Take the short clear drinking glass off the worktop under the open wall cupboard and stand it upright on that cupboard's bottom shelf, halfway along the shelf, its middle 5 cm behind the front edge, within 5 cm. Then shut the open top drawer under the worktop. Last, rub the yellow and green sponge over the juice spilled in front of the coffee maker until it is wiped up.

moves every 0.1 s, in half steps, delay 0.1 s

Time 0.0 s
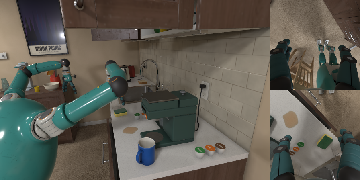C517 R462589476500600501416499555126t500425646i512574647m488574647e479545405 L361588542501600500584499445126t500575645i512426647m488426647e288544529

hold
R500492500 L500492500e501504504
R498472498502500498500e504500503 L498472498502500498500e503508510
R496454497e506496503 L499454496e503502510
R499444496502500498500e499482504 L498444498502500498500e507490507
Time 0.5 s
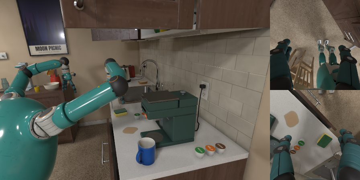C517 R461581476501600503416500554126t500425646i512574647m488574647e479544405 L360580541502600501583499445126t500575645i512426647m488426647e288545530

R500444498e494470501 L498444498e510482501
R500454498e492466499 L498454498e507478497
R500468500e490474501 L500468500e507482493
R500476502500500502500e488478500 L502476502e509486491
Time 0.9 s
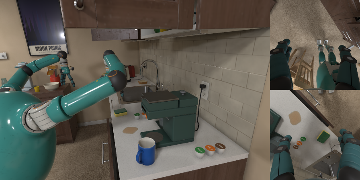C517 R461572475502600503416500554126t500425646i512574647m488574647e477538405 L360571541502600502584499445126t500575645i512426647m488426647e290540530

R503488505498500502500e486482500 L503488505498500502500e510488487
R503510505495500503500e493502507 L503510505495500503500e512508498
R503518505e501514508 L503516505e509518505
hold
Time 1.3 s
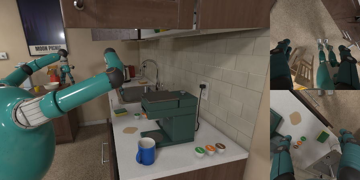C517 R462573477499600500416499554126t500425646i512574647m488574647e476537407 L361572542500600499584499445126t500575645i512426647m488426647e292541529

R500488500
hold
E511500
hold
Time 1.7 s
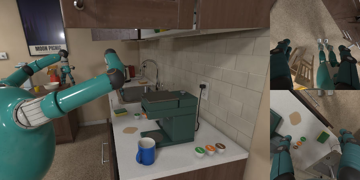C517 R461571476500600501416499554126t500425646i512574647m488574647e476537406 L361571542501600500584499445126t500575645i512426647m488426647e292541529

hold
hold
hold
hold
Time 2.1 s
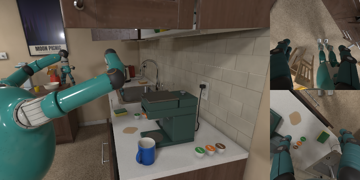C517 R462571476500600501416499554126t500425646i512574647m488574647e476537406 L361571542501600500584499445126t500575645i512426647m488426647e292541529

R497502504503496496500t500505500i500495500m500495500
R494504509503490494500t500509500i500494500m500494500e496488501
R492506513504482491500t500507503i500495502m500495502e493482503
R489506516504478489500t500501500i500499500m500499500
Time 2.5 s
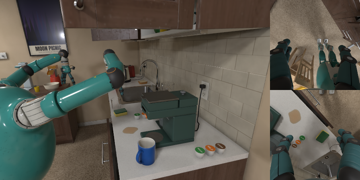C517 R461572478504600503412502548119t500432646i512568647m488568647e475535406 L361571542501600500584499445126t500575645i512426647m488426647e292541529

R486510520505474487500t500502499i500496499m500496499
R486512522505470485500t500500498i500498499m500498499
R483512523505468483500t500502499i500497499m500497499
R483512523503468482500t500502500
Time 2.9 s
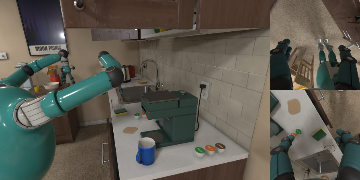C517 R458575483514599508405511528115t500433646i512565647m488565647e474535410 L361571542501600500584499445126t500575645i512426647m488426647e292541529

R484512521501468482500t500511503i500491502m500491502
R483512523502468480500t500502500i500498500m500498500
R483512523500470480500t500504501i500495501m500495501
R483512523498470479500t500509501i500492501m500492501
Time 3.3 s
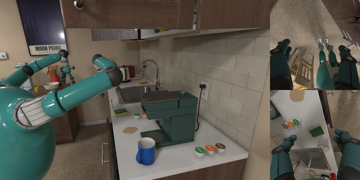C517 R454578488526595514404526505105t500438647i512561647m488561647e472535415 L361571542501600500584499445126t500575645i512426647m488426647e292541529

R484512521498470479500t500499500i500500499m500500499
R483512523498470479500t500496498i500504499m500504499
R483514523496472479500
R483514523494472479500
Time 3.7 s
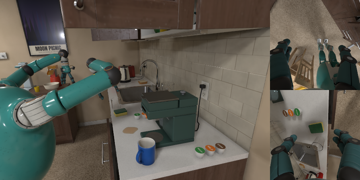C517 R451580493538591518410541483106t500438646i512561647m488561647e470536421 L361571542501600500584499445126t500575645i512426647m488426647e292541529

R484514521492472476500
R486514522492472476500
R483512523492472478500
R483512523490474478500
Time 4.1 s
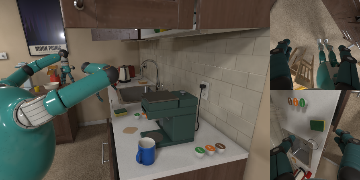C517 R448583498549584522425554462109t500436645i512562647m488562647e466536427 L361571542501600500584499445126t500575645i512426647m488426647e292541529

R483512523488476475500
R485514524488476475500
R486514522486476475500
R484514521486476477500
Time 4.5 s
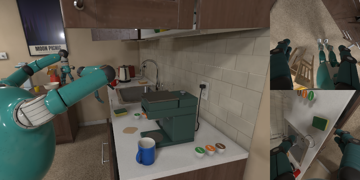C517 R445586504560576524445562444109t500436645i512562647m488562647e461536435 L361571542501600500584499445126t500575645i512426647m488426647e292541529

R483512523484478477500
R483514523484478475500e465490534
R483514523482478474500e457476533
R484514521482480474500e455478532
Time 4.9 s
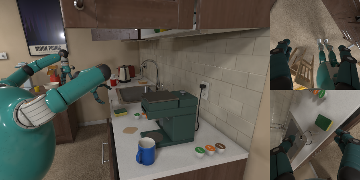C517 R442589509570567526468562428109t500436645i512562647m488562647e453534443 L361571542501600500584499445126t500575645i512426647m488426647e292541529

R486512522482482476500
R485514524480482476500
R485514524478482476500
R484514521478484476500
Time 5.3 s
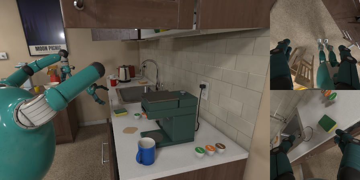C517 R439592514578557527490554417109t500436645i512562647m488562647e444534450 L361571542501600500584499445126t500575645i512426647m488426647e292541529

R484514521478486476500e444492530
R484514521478486476500e440490529
R484514521478486476500e446504529
R486518522476488475500
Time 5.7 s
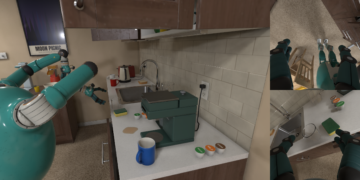C517 R435594519585545527508539408109t500436645i512562647m488562647e432534456 L361571542501600500584499445126t500575645i512426647m488426647e292541529

R487512524476488475500
R486514522474490475500
R486514520474490477500
R486514520476492477500
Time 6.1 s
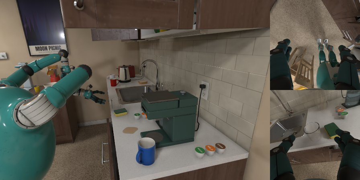C517 R433597524591534526521518404109t500436645i512562647m488562647e421538462 L361571542501600500584499445126t500575645i512426647m488426647e292541529

R488512518479494480500
R491510515483496485500
R494506509488496490500
R495504505493498493500
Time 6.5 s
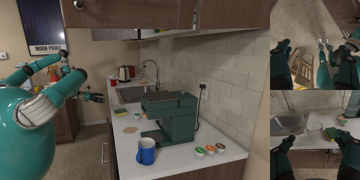C517 R431599527594525525525502403109t500436645i512562647m488562647e414543464 L361571542501600500584499445126t500575645i512426647m488426647e292541529

R497502504
hold
hold
hold
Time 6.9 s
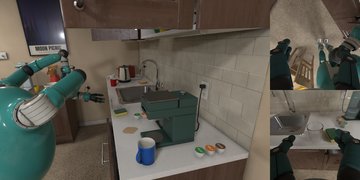C517 R430599527594524524525500403109t500436645i512562647m488562647e413544465 L361571542501600500584499445126t500575645i512426647m488426647e292541529

R514510503501498496500t500506500i500496500m500496500
R527522507501498492500
R541534512502500488500i500496500m500496500
R550538513503500484500t500502501i500499500m500499500
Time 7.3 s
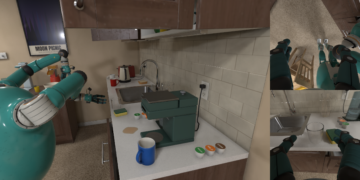C517 R436603529595519525526500403100t500441645i512559647m488559647e414548465 L361571542501600500584499445126t500575645i512426647m488426647e292541529

R556538515503500482500t500508501i500495501m500495501
R560534515505500485500t500499500i500499500m500499500
R559526513504500489500t500505501i500493501m500493501
R553518512501500492500t500496499i500501499m500502499
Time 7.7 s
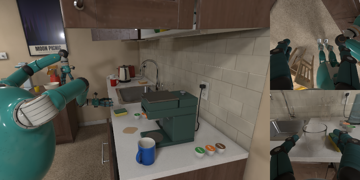C517 R449610532597507525525500403095t500444646i512556647m488556647e416559466 L361571542501600500584499445126t500575645i512426647m488426647e292541529

R541512510501498494500t500503500i500497500m500497500
R529508507501498496500t500497499i500503499m500502499
hold
R504500501
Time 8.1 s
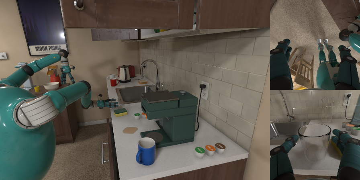C517 R456612534597504526526500403095t500443646i512556647m488556647e418562466 L361571542501600500584499445126t500575645i512426647m488426647e292541529

Ri500501500
Rm500501500
Rt500506500i500495500m500495500
Rt500513500i500488500m500488500
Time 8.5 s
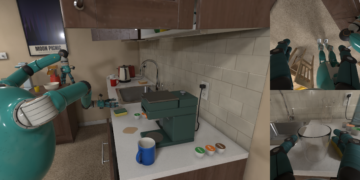C517 R456611534597504526526500403096t500443645i512556647m488556647e418562466 L361571542501600500584499445126t500575645i512426647m488426647e292541529

Rt500512500i500488500m500488500
Ri500488500m500488500
Rt500504500i500488500m500488500
Rt500491500i500498500m500488500
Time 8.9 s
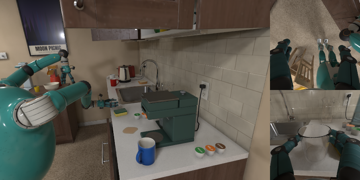C517 R456611534597504526526500403073t500453645i512544647m488543647e418562466 L361571542501600500584499445126t500575645i512426647m488426647e292541529

Rt500498500i500497500m500498500
Rt500512500i500492499m500494499
Rt500524498i500483498m500486498
Rt500525498i500482498m500482497
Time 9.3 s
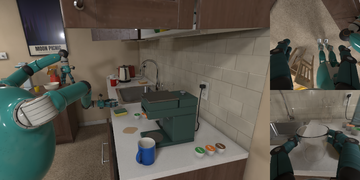C517 R456611534597504526526500403071t500452646i512541646m488540646e418562466 L361571542501600500584499445126t500575645i512426647m488426647e292541529

R500498500t500527496i500476496m500476495
R500484500
R500462500
R504440499m500477496
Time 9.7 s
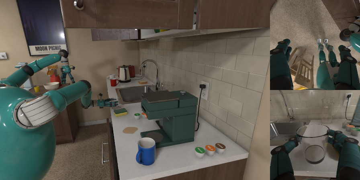C517 R456608534597504526526500403070t500453646i512540646m488539646e418559466 L361571542501600500584499445126t500575645i512426647m488426647e292541529

R505426495
R510414490
R517408483502498498500
R526408470
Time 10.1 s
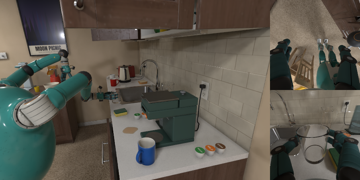C517 R458590532596503526526500404069t500453646i512540646m488539646e423542462 L361571542501600500584499445126t500575645i512426647m488426647e292541529

R532410461500496500500
R539412454500496500500
R542414451500496500500
R544416449500496500500
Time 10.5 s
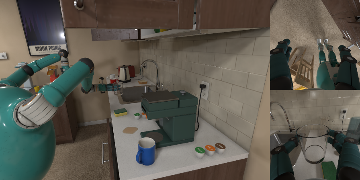C517 R466571522595504530530500404069t500453646i512540646m488539646e432523451 L361571542501600500584499445126t500575645i512426647m488426647e292541529

R544414449
R544414447500498500500e528430426
R544416447500496498500
R542416447e542454414
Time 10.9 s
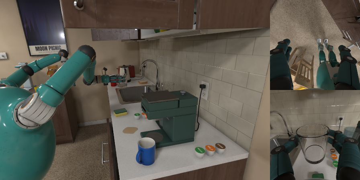C517 R476552510594503533533500405069t500453646i512540646m488539646e440507434 L361571542501600500584499445126t500575645i512426647m488426647e292541529

R544416447e551468412
R546414448500498500500e548478407
R544412449e548488407
R542420447e551504410
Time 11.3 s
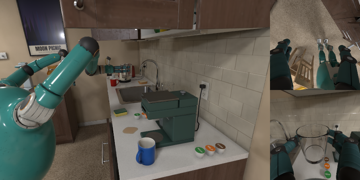C517 R485535498594504534534499406069t500453646i512540646m488539646e451503414 L361572542500600499584499445126t500575645i512426647m488426647e292541529

R542406447e540500406
R544420447500498500500e538512416
R542412447e529512420
R544416447e527520430
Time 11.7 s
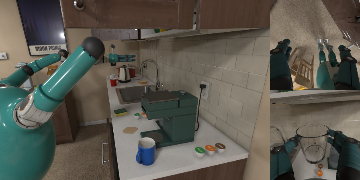C517 R495515486594504535535500406069t500453646i512540646m488539646e459504395 L361571542501600500584499445126t500575645i512426647m488426647e292541528

R544418449
R542416449
R538418450e511514453
R533432455
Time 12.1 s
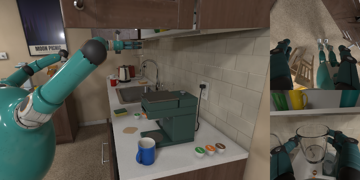C517 R504498475593504536536500407069t500453646i512540646m488539646e463508383 L361571542501600500584499445126t500575645i512426647m488426647e292541529

R529448465
R520458477500500498500
R513472484
R505484493
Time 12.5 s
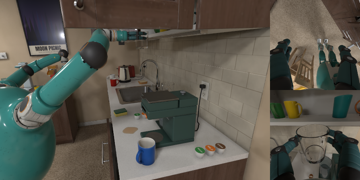C517 R509489469593504535535500407069t500453646i512540646m488539646e463509378 L361571542501600500584499445126t500575645i512426647m488426647e292541529

hold
R500500500
hold
R500498500
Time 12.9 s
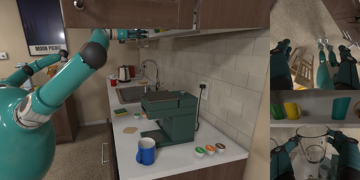C517 R509488469593504536536500407069t500453646i512540646m488539646e463509378 L361571542501600500584499445126t500575645i512426647m488426647e292541529

R502482500
R506464503
R509444506
R515430507
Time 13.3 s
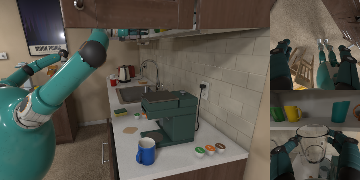C517 R511481470593504535535500406069t500453646i512540646m488539646e462507381 L361571542501600500584499445126t500575645i512426647m488426647e292541529

R522418510
R534416512
R553434520500500500500
R572460528
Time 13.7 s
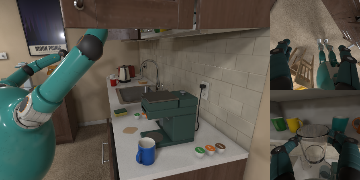C517 R519464473593504535535500406069t500453646i512540647m488539646e458502390 L361571542501600500584499445126t500575645i512426647m488426647e292541529

R582484531
R582500529 L500500500
R582506528
R576510528
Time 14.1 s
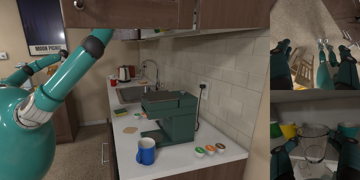C517 R539462480593504535535500406069t500453646i512540646m488539646e457504405 L361571542501600500584499445126t500575645i512426647m488426647e292541529

R557522523
R538532513
R520532504500500500500
R506526499
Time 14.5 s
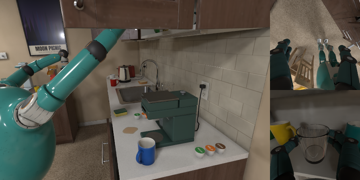C517 R546467483593503535535500407069t500453646i512540647m488539646e458508411 L361571542501600500584499445126t500575645i512426647m488426647e292541529

R500516500
hold
hold
hold
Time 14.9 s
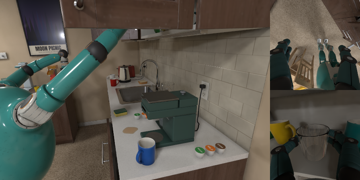C517 R546468483593502536536500407069t500453646i512540647m488539647e458508410 L361571542501600500584499445126t500575645i512426647m488426647e292541529

R502516500t500520498i500483498m500483498
Rt500507500i500494500m500494500
Rt500499500i500501500m500501500
Rt500498500i500502500m500502500
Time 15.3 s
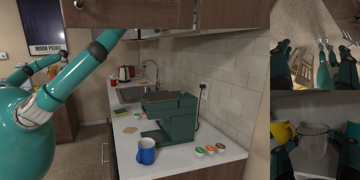C517 R546470483594503535535500406072t500451646i512541647m488540647e459508409 L361571542501600500584499445126t500575645i512426647m488426647e292541529

Rt500497500i500503500m500503500
R500500500t500496500i500504500m500504500
Rt500488500i500514500m500516500
Rt500491500
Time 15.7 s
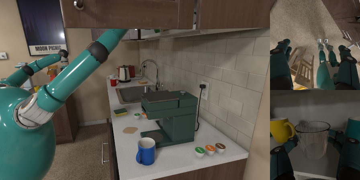C517 R546470483593503535535500406088t500444646i512549647m488549647e459508409 L361571542501600500584499445126t500575645i512426647m488426647e292541529

Rt500496500
hold
hold
hold
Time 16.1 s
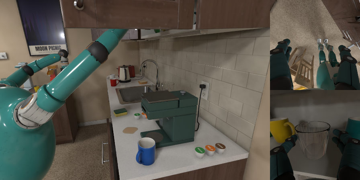C517 R546470483593504535535500406096t500443646i512556647m488556647e459508409 L361571542501600500584499445126t500575645i512426647m488426647e292541529

R500498500
R496492499
R488484498
R469486490
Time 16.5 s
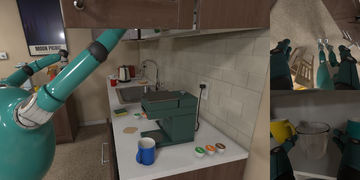C517 R545468483593503535535500406096t500443646i512556647m488557647e458508409 L361571542501600500584499445126t500575645i512426647m488426647e292541529

R451492481
R434494471
R424496470500500500500
R427496474e498488447
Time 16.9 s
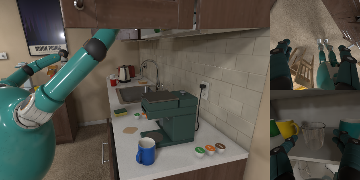C517 R531467477593503535536500407096t500443646i512556647m488557647e460505396 L361571542501600500584499445126t500575645i512426647m488426647e292541529

R439496478e495488462
R456498484e495492473
R472500489
R485500493
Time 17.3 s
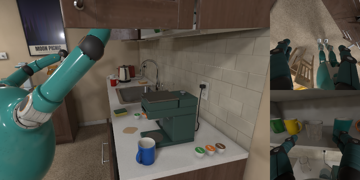C517 R521466473593503535535500406096t500443646i512556647m488557647e459503390 L361571542501600500584499445126t500575645i512426647m488426647e292541529

hold
R500500502
hold
hold
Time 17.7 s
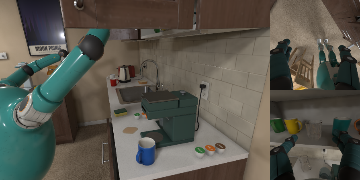C517 R520466473593504535535500406096t500443646i512556647m488557647e459503389 L361571542501600500584499445126t500575645i512426647m488426647e292541529

hold
R484504497t500507500i500495500m500496500
R467512494
R450522493500500502500m500496500
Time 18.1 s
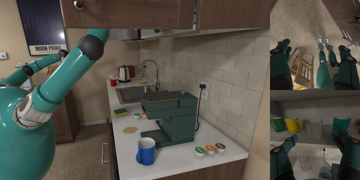C517 R516468472593504536536500407089t500447646i512553647m488554647e459503388 L361571542501600500584499445126t500575645i512426647m488426647e292541529

R442536493499502506500t500502500i500495500m500496500
R441556501496502511500i500495500m500496500e507508497
R442572507493504517500i500495500m500495500e507508507
R447584512492504521500t500502500i500495500m500495500
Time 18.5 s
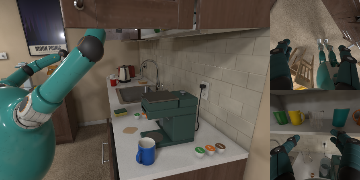C517 R504480472593512534534500406083t500449646i512548647m488550647e460505386 L361571542501600500584499445126t500575645i512426647m488426647e292541529

R449584513494504523500t500503500i500495500m500495500
R451590513494506523500t500503500i500495500m500495500
R450590515492506523500t500503500i500495500m500495500
R450590517492504523500t500503500i500495500m500495500
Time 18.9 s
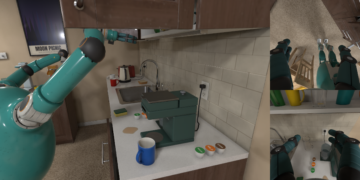C517 R492499475591529530531500405074t500452646i512542647m488544647e460505390 L361571542501600500584499445126t500575645i512426647m488426647e292541529

R452590516494504523500t500503500i500495500m500495500e492494521
R451588513494504523500t500504500i500495500m500495500e490492522
R451586513494504523500i500495500m500495500e495498528
R450588515494504523500t500504500i500495500m500495500e498504532
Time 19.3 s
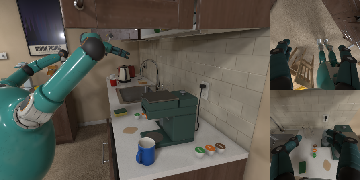C517 R481519478586545525528500404065t500456646i512537647m488539647e459504396 L361571542501600500584499445126t500575645i512426647m488426647e292541529

R451590513494504523500t500505500i500495500m500495500e500506533
R453592514494504523500t500505500i500495500m500495500e502510535
R450584515494504523500t500505500i500495500m500495500
R452594516494504523500t500505500i500495500m500495500
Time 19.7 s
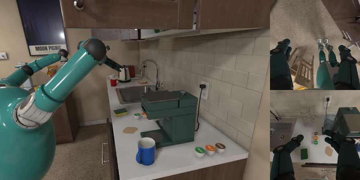C517 R470540481577560520525500403054t500461646i512532647m488534647e459506404 L361571542501600500584499445126t500575645i512426647m488426647e292541529

R452588516496504522500t500505500i500495500m500495500
R453590512495504517500t500505500i500495500m500495500
R453592510495504515500t500505500i500495500m500495500e496516542
R453592512498502512500t500505500i500495500m500495500
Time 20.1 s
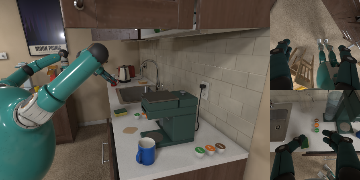C517 R459560484569571515522500402043t500467646i512526647m488528647e459510413 L361571542501600500584499445126t500575645i512426647m488426647e292541529

R455592512499502508500t500505500i500495500m500495500
R457596510499504504500t500505500i500495500m500495500
R459596511502504500500t500506500i500495500m500495500
R460596509503502496500t500506500i500495500m500495500e480532563
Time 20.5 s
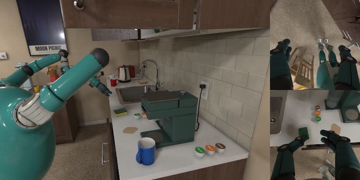C517 R450581486568572513519500402032t500473646i512521647m488522647e457517425 L361571542501600500584499445126t500575645i512426647m488426647e292541529

R460598507501502492500t500506500i500495500m500495500
R460598507502502490500t500506500i500495500m500495500
R460600507503502486500t500506500i500495500m500495500
R462602505503502482500t500506500i500495500m500494500
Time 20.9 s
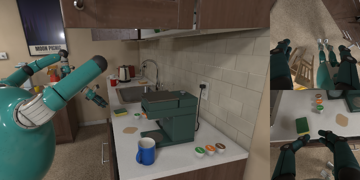C517 R442603488574566513517500401019t500480646i512515647m488517647e450527442 L361571542501600500584499445126t500575645i512426647m488426647e292541529

R465602504504502480500t500506500i500495500m500494500e438570580
R465600504504502478500t500506500i500494500m500494500e425570576
R465600504504502478500t500506500i500494500m500494500e420580569
R463602503502502478500t500506500i500494500m500494500e407582560
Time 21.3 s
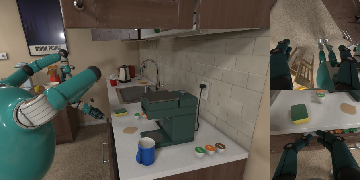C517 R435625489584553513515500401006t500487646i512509647m488510647e434544458 L361571542501600500584499445126t500575645i512426647m488426647e292541529

R465602504502502478500t500506500i500495500m500494500e408592548
R469598504504502478500t500506500e421602532
R475596503503502482500t500503499i500497499m500497499
R493580505502502488500t500510495i500492496m500491496
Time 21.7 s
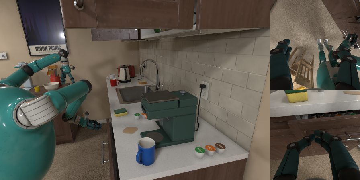C517 R428647490592538512513500401000t500493646i512505647m488505647e416566466 L361571542501600500584499445126t500575645i512426647m488426647e292541529

R511562506501500492500t500515492i500488494m500487494
R518546503t500522486i500482490m500482490
R516530503t500516492i500488494m500488494
R510514502t500508496i500493497m500493497
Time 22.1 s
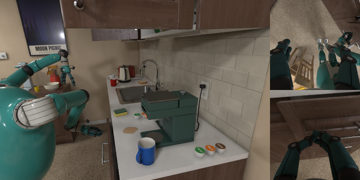C517 R431657492593534512512500401000t500497643i512501645m488501645e414576465 L361571542501600500584499445126t500575645i512426647m488426647e292541529

Rt500501500i500499500m500499500
Rt500498500i500501500m500501500
Ri500501500m500501500
hold
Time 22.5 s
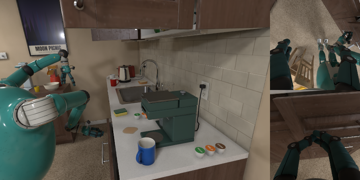C517 R432657492593534512513500401000t500495644i512503646m488503646e414577465 L361571542501600500584499445126t500575645i512426647m488426647e292541529

R502500500
R512500502
R526500505
R537500509t500501500
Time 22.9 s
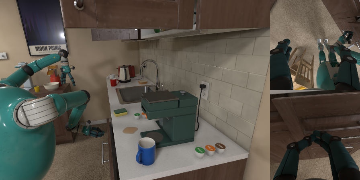C517 R434657492593534512513500401000t500494644i512503646m488503646e416576465 L361571542501600500584499445126t500575645i512426647m488426647e292541529

R543500510
R545500508
R551500511m500499500
R553500512
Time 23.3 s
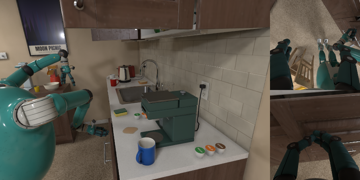C517 R444657494593534512513500401000t500495644i512503646m488503646e421575464 L361571542501600500584499445126t500575645i512426647m488426647e292541529

R551500510
R547500509e530502489
R543500508e535508486
R533500506e528506489
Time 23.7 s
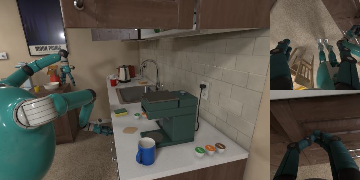C517 R454657496593534512512500401000t500494644i512503646m488503646e427575462 L361571542501600500584499445126t500575645i512426647m488426647e292541528

R524502504i500499500
R511500504
hold
hold
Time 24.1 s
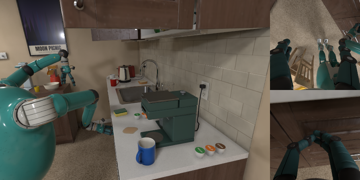C517 R457657497593535512513500401000t500494644i512503646m488503646e429575461 L361571542501600500584499445126t500575645i512426647m488426647e292541529

hold
R506502501
R510502502
R510500502
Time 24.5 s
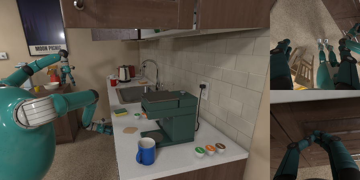C517 R457657497593535512513500401000t500494644i512502645m488503646e430575461 L361571542501600500584499445126t500575645i512426647m488426647e292541529

hold
hold
R494496499500500502500t500497501i500504502m500503501
R476494496499500504500t500479503i500523504m500522503
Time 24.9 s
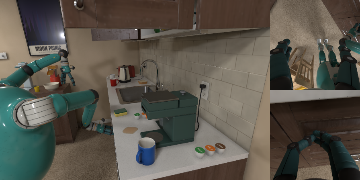C517 R457657497593535512513500401000t500494644i512503646m488503646e430575461 L361571542501600500584499445126t500575645i512426647m488426647e292541529

R455492492499498508500t500464503i500538503m500536503
R437486486498496510500t500462501i500541500m500539500
R428472485497496514500t500470499m500528499
R427456486496496522500t500482498i500519497m500521497
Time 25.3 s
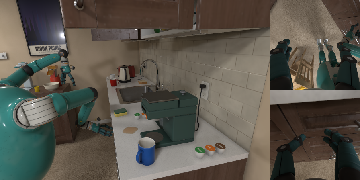C517 R444654494590542514515500401068t500456647i512542648m488540648e428569463 L361571542501600500584499445126t500575645i512426647m488426647e292541529

R450432493495496528500m500512498
R478414498494494531500
R498404502494492531500
R509400506494492531500
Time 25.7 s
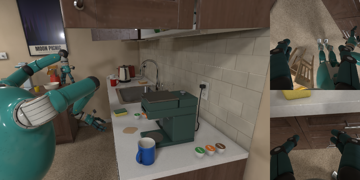C517 R437634493575564516521500402087t500447646i512552646m488552647e437549458 L361571542501600500584499445126t500575645i512426647m488426647e292541529

R517404509494494533500
R522410512492494533500
R532422516490492531500
R543432522492490531500
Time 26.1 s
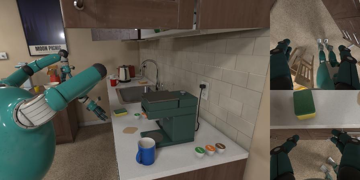C517 R441618495558580516526500403087t500447646i512552646m488552646e452532443 L361571542501600500584499445126t500575645i512426647m488426647e292541529

R554446528492490531500e549476436
R563456534490490531500e538490450
R564468536489490528500
R564476536491490527500
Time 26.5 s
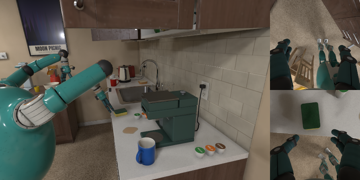C517 R453608503537592513533500406088t500447646i512552646m488552646e461530432 L361571542501600500584499445126t500575645i512426647m488426647e292541529

R557480531492490523500
R547484523493492517500
R531490518495494513500
R520494514496496509500
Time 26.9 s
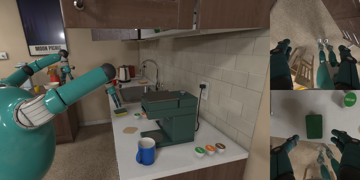C517 R463604509521597510539500408088t500447646i512552646m488552646e463534431 L361571542501600500584499445126t500575645i512426647m488426647e292541529

R511496506
hold
hold
R504514501
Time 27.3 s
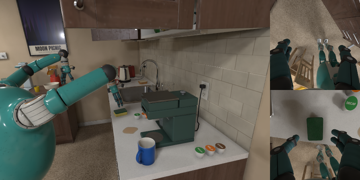C517 R464604509520597509540500408088t500447646i512552646m488552646e463535431 L361571542501600500584499445126t500575645i512426647m488426647e292541529

R507530503500502500500
R509546504
R511554504500502500500
R509556504
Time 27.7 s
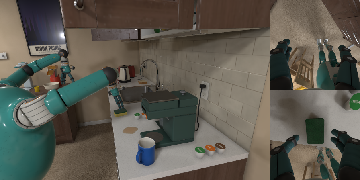C517 R466613510520598508539500408088t500447646i512552646m488552646e464540433 L361571542501600500584499445126t500575645i512426647m488426647e292541529

R504552501500502498500
R502540500
R500528500
R500514500
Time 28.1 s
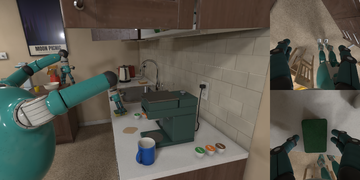C517 R467622510521597508538500407088t500447646i512552646m488552646e464544435 L361571542501600500584499445126t500575645i512426647m488426647e292541529

hold
hold
Rt500506500i500495500m500496500
Rt500513500i500488500m500488500
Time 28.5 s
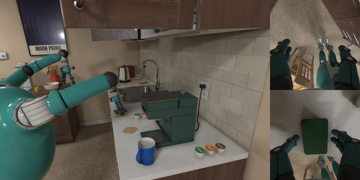C517 R467622510521597508538500407083t500450646i512550646m488551646e464545435 L361571542501600500584499445126t500575645i512426647m488426647e292541529

Ri500488500m500488500
Ri500488500m500488500
Ri500489500m500489500
Rt500502500i500495500m500495500
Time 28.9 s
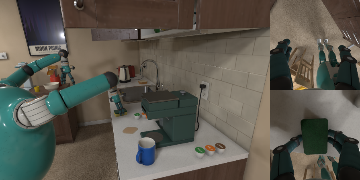C517 R467622510521597508538500407062t500459646i512538646m488538647e464545435 L361571542501600500584499445126t500575645i512426647m488426647e292541529

Rt500504500i500495500m500495500
Rm500496500
Rt500505500
Rt500505500
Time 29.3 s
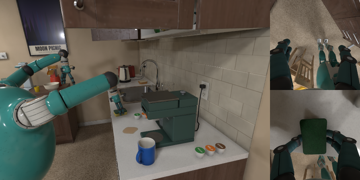C517 R467622510521597508538500407057t500461646i512535647m488535647e464545435 L361571542501600500584499445126t500575645i512426647m488426647e292541529

hold
Rt500504499i500497500m500497500
Rt500513497i500490498m500489498
Rt500522494i500483496m500483496
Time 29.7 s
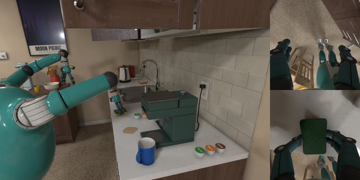C517 R467622510521597508538500407053t500463646i512534647m488534647e464545435 L361571542501600500584499445126t500575645i512426647m488426647e292541529

R500498500
R500484500t500514497i500488498m500488498
R500466500t500507499i500493499m500493499
R504450491t500504500i500495500m500495500
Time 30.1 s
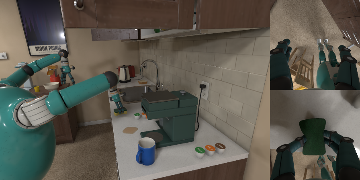C517 R467619510521597508538500407035t500473644i512525645m488526645e464543434 L361571542501600500584499445126t500575645i512426647m488426647e292541529

R508444477t500502500i500497500m500497500e507462471
R520456449t500502500i500498500m500498500
R528474424t500501500i500498500m500498500
R533490409t500502500i500498500m500498500
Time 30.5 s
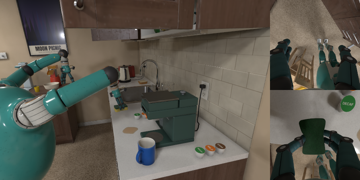C517 R470609500521597509538500407041t500469645i512527646m488527646e469536423 L361571542501600500584499445126t500575645i512426647m488426647e292541529

R534496405t500502500i500498500m500498500
R534500405i500498500
R534500405t500503500m500498500
R534500405i500498500e516492405
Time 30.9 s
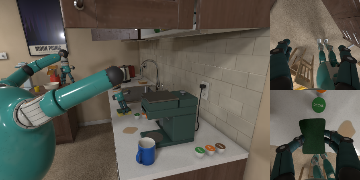C517 R478609478521597509538500407045t500467646i512529647m488529647e476534402 L361571542501600500584499445126t500575645i512426647m488426647e292541529

R534498405
R533498409t500504499
R530502414
R522518435t500504499
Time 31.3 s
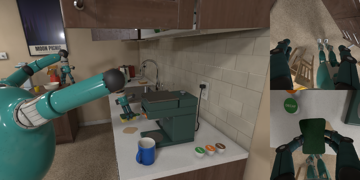C517 R485609458521597509538500407047t500466646i512529647m488530647e477534381 L361571542501600500584499445126t500575645i512426647m488426647e292541529

R514532458
R508534479
R503528494
R500516500m500497499
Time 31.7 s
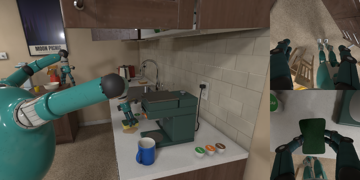C517 R487616453521597509538500407047t500465646i512529647m488530647e477537377 L361571542501600500584499445126t500575645i512426647m488426647e292541529

hold
hold
R500516498
R505532497
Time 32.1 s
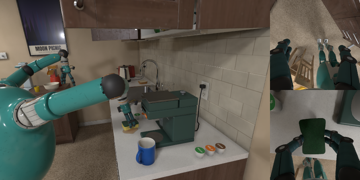C517 R487618452521597508538500407047t500465646i512529647m488530647e478537377 L361571542501600500584499445126t500575645i512426647m488426647e292541529

R514532499
R521524506
R506514521e502496525
R486504532
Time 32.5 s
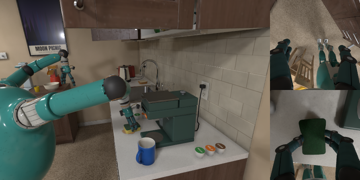C517 R490623454521598508538500407047t500466646i512530647m488530647e478538381 L361571542501600500584499445126t500575645i512426647m488426647e292541529

R470500521
R464504497
R475500473
R490500455
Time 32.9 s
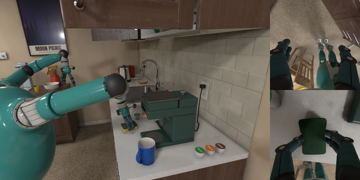C517 R484623454521597508538500407047t500466646i512530647m488530647e478538381 L361571542501600500584499445126t500575645i512426647m488426647e292541529

R511500451
R526500458500500500500
R537500478
R540502501
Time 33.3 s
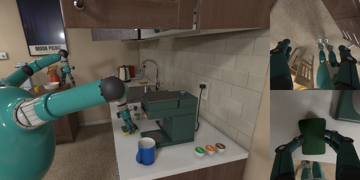C517 R490623446521597509538500407047t500466646i512530647m488530647e477538372 L361571542501600500584499445126t500575645i512426647m488426647e292541528

R528502526
R508502542
R489502549
R476500542
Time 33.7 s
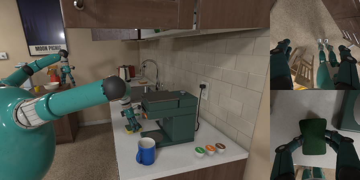C517 R490623455521597508538500407047t500466646i512530647m488530647e478539380 L361571542501600500584499445126t500575645i512426647m488426647e292541529

R465500524e500490524
R459500503
R469500478
R490500457
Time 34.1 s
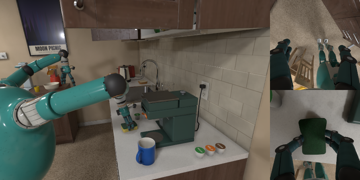C517 R484623455521597509538500407047t500466646i512530647m488530647e478537382 L361571542501600500584499445126t500575645i512426647m488426647e292541529

R509500451
R525500456
R537502476
R541502497
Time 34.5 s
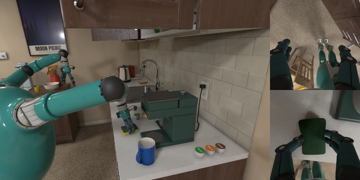C517 R488623446521597509538500407047t500466646i512530647m488530647e477538373 L361571542501600500584499445126t500575645i512426647m488426647e292541529

R531500522
R515496541
R502474543
R493448535
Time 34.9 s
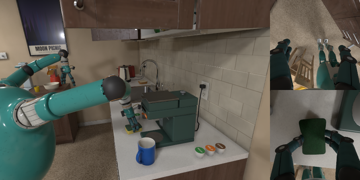C517 R492621453521597508538500407047t500466646i512530647m488530647e478538378 L361571542501600500584499445126t500575645i512426647m488426647e292541529

R484436540e495476528
R476442551e494474542
R463466566e496484564
R455488579e496490579
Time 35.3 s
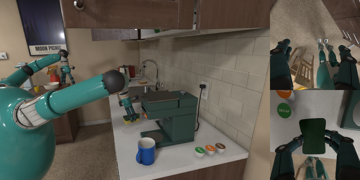C517 R487609464521597509538500407047t500466646i512530647m488530647e477533387 L361571542501600500584499445126t500575645i512426647m488426647e292541529

R457500575
R464500562
R474500544
R482502529
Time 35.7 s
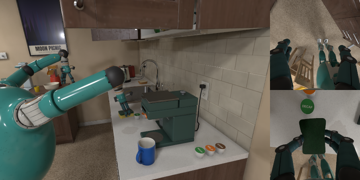C517 R479609478521597508538500407047t500466646i512530647m488530647e475533402 L361571542501600500584499445126t500575645i512426647m488426647e292541529

R491500515
hold
R500500500
hold
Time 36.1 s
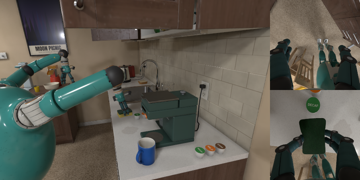C517 R478609480521597508538500407047t500466646i512530647m488530647e475533404 L361571542501600500584499445126t500575645i512426647m488426647e292541529

R500500502
R495500517
R488500534
R482502552
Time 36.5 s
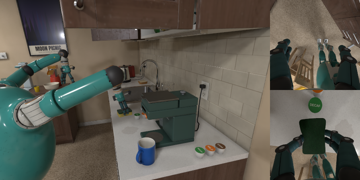C517 R476609483521597509538500407047t500466646i512530647m488530647e474533408 L361571542501600500584499445126t500575645i512426647m488426647e292541529

R477502569
R470502584
R467504591e462510586
R469518582
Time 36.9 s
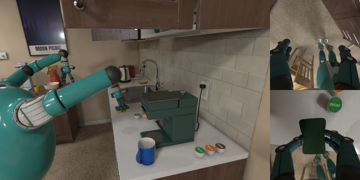C517 R470610501521597508538499407047t500466646i512530647m488530647e468536425 L361571542501600500584499445126t500575645i512426647m488426647e292541529

R476530565
R487546536
R495550515502500500500
R500544502
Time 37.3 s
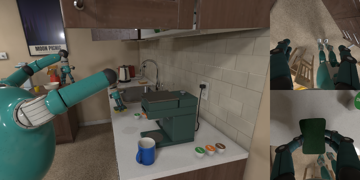C517 R467618510521597508538500407047t500466646i512530647m488530647e463542435 L361571542501600500584499445126t500575645i512426647m488426647e292541529

R500530498
R500516500
R498506500
hold
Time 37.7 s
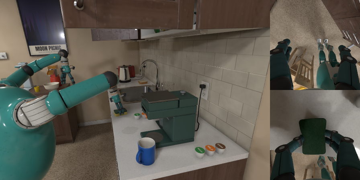C517 R467622510521597509538500407047t500466646i512530647m488530647e464544435 L361571542501600500584499445126t500575645i512426647m488426647e292541529

R500502500
Rt500504500m500497500
Rt500499500i500502500m500502500
Rt500491500i500512500m500511500
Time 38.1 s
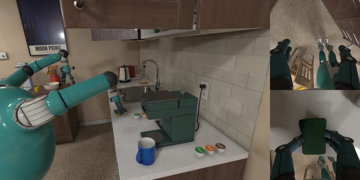C517 R467622510521597509538500407051t500464646i512532647m488532647e464544435 L361571542501600500584499445126t500575645i512426647m488426647e292541529

Rt500486500i500518500m500517500
Rt500487499i500517499m500517499
Rt500490499i500511499m500511499
Rt500496499i500504499m500505499
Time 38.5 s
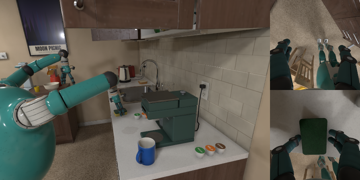C517 R467623510521597509538500407080t500451645i512548647m488548647e464544435 L361571542501600500584499445126t500575645i512426647m488426647e292541529

Rt500499500m500501500
R500498500
R500486500
R500470500
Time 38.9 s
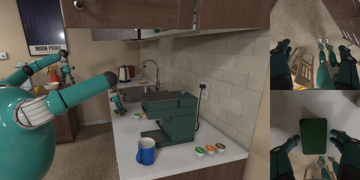C517 R467622510521597509538500407082t500449645i512549647m488549647e464544435 L361571542501600500584499445126t500575645i512426647m488426647e292541529

R500454500
R498444500
R488434498
R476428498
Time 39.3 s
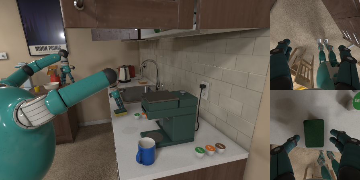C517 R465609510521597509538500407082t500449645i512549647m488549647e463538433 L361571542501600500584499445126t500575645i512426647m488426647e292541529

R467430494e487456494
R461438493
R461448493
R467460494
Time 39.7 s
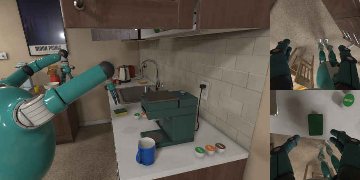C517 R457596508521597509538500407082t500449645i512549647m488549647e461529431 L361571542501600500584499445126t500575645i512426647m488426647e292541529

R476470496
R484480497
R490490498
hold
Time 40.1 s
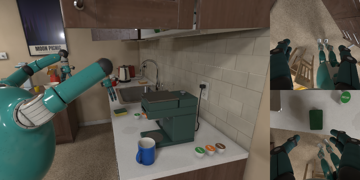C517 R453591507521597509538500407082t500449645i512549647m488549647e460527431 L361571542501600500584499445126t500575645i512426647m488426647e292541529

hold
hold
hold
hold
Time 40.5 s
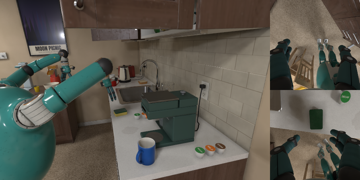C517 R453591507521597509538500407082t500449645i512549647m488549647e460527431 L361571542501600500584499445126t500575645i512426647m488426647e292541529

hold
hold
hold
hold
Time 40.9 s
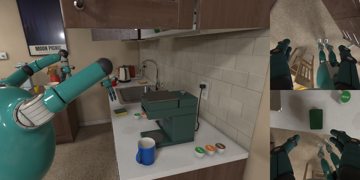C517 R453591507521597509538500407082t500449645i512549647m488549647e460527431 L361571542501600500584499445126t500575645i512426647m488426647e292541529

hold
hold
hold
hold
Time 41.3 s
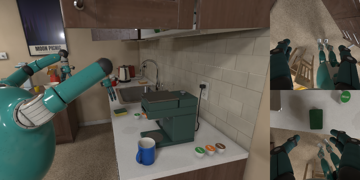C517 R453591507521597509538500407082t500449645i512549647m488549647e460527431 L361571542501600500584499445126t500575645i512426647m488426647e292541529

hold
hold
hold
hold
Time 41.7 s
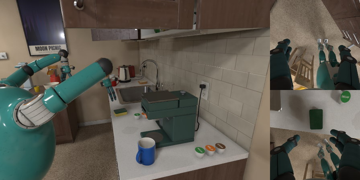C517 R453591507521597509538500407082t500449645i512549647m488549647e460527431 L361571542501600500584499445126t500575645i512426647m488426647e292541529

done
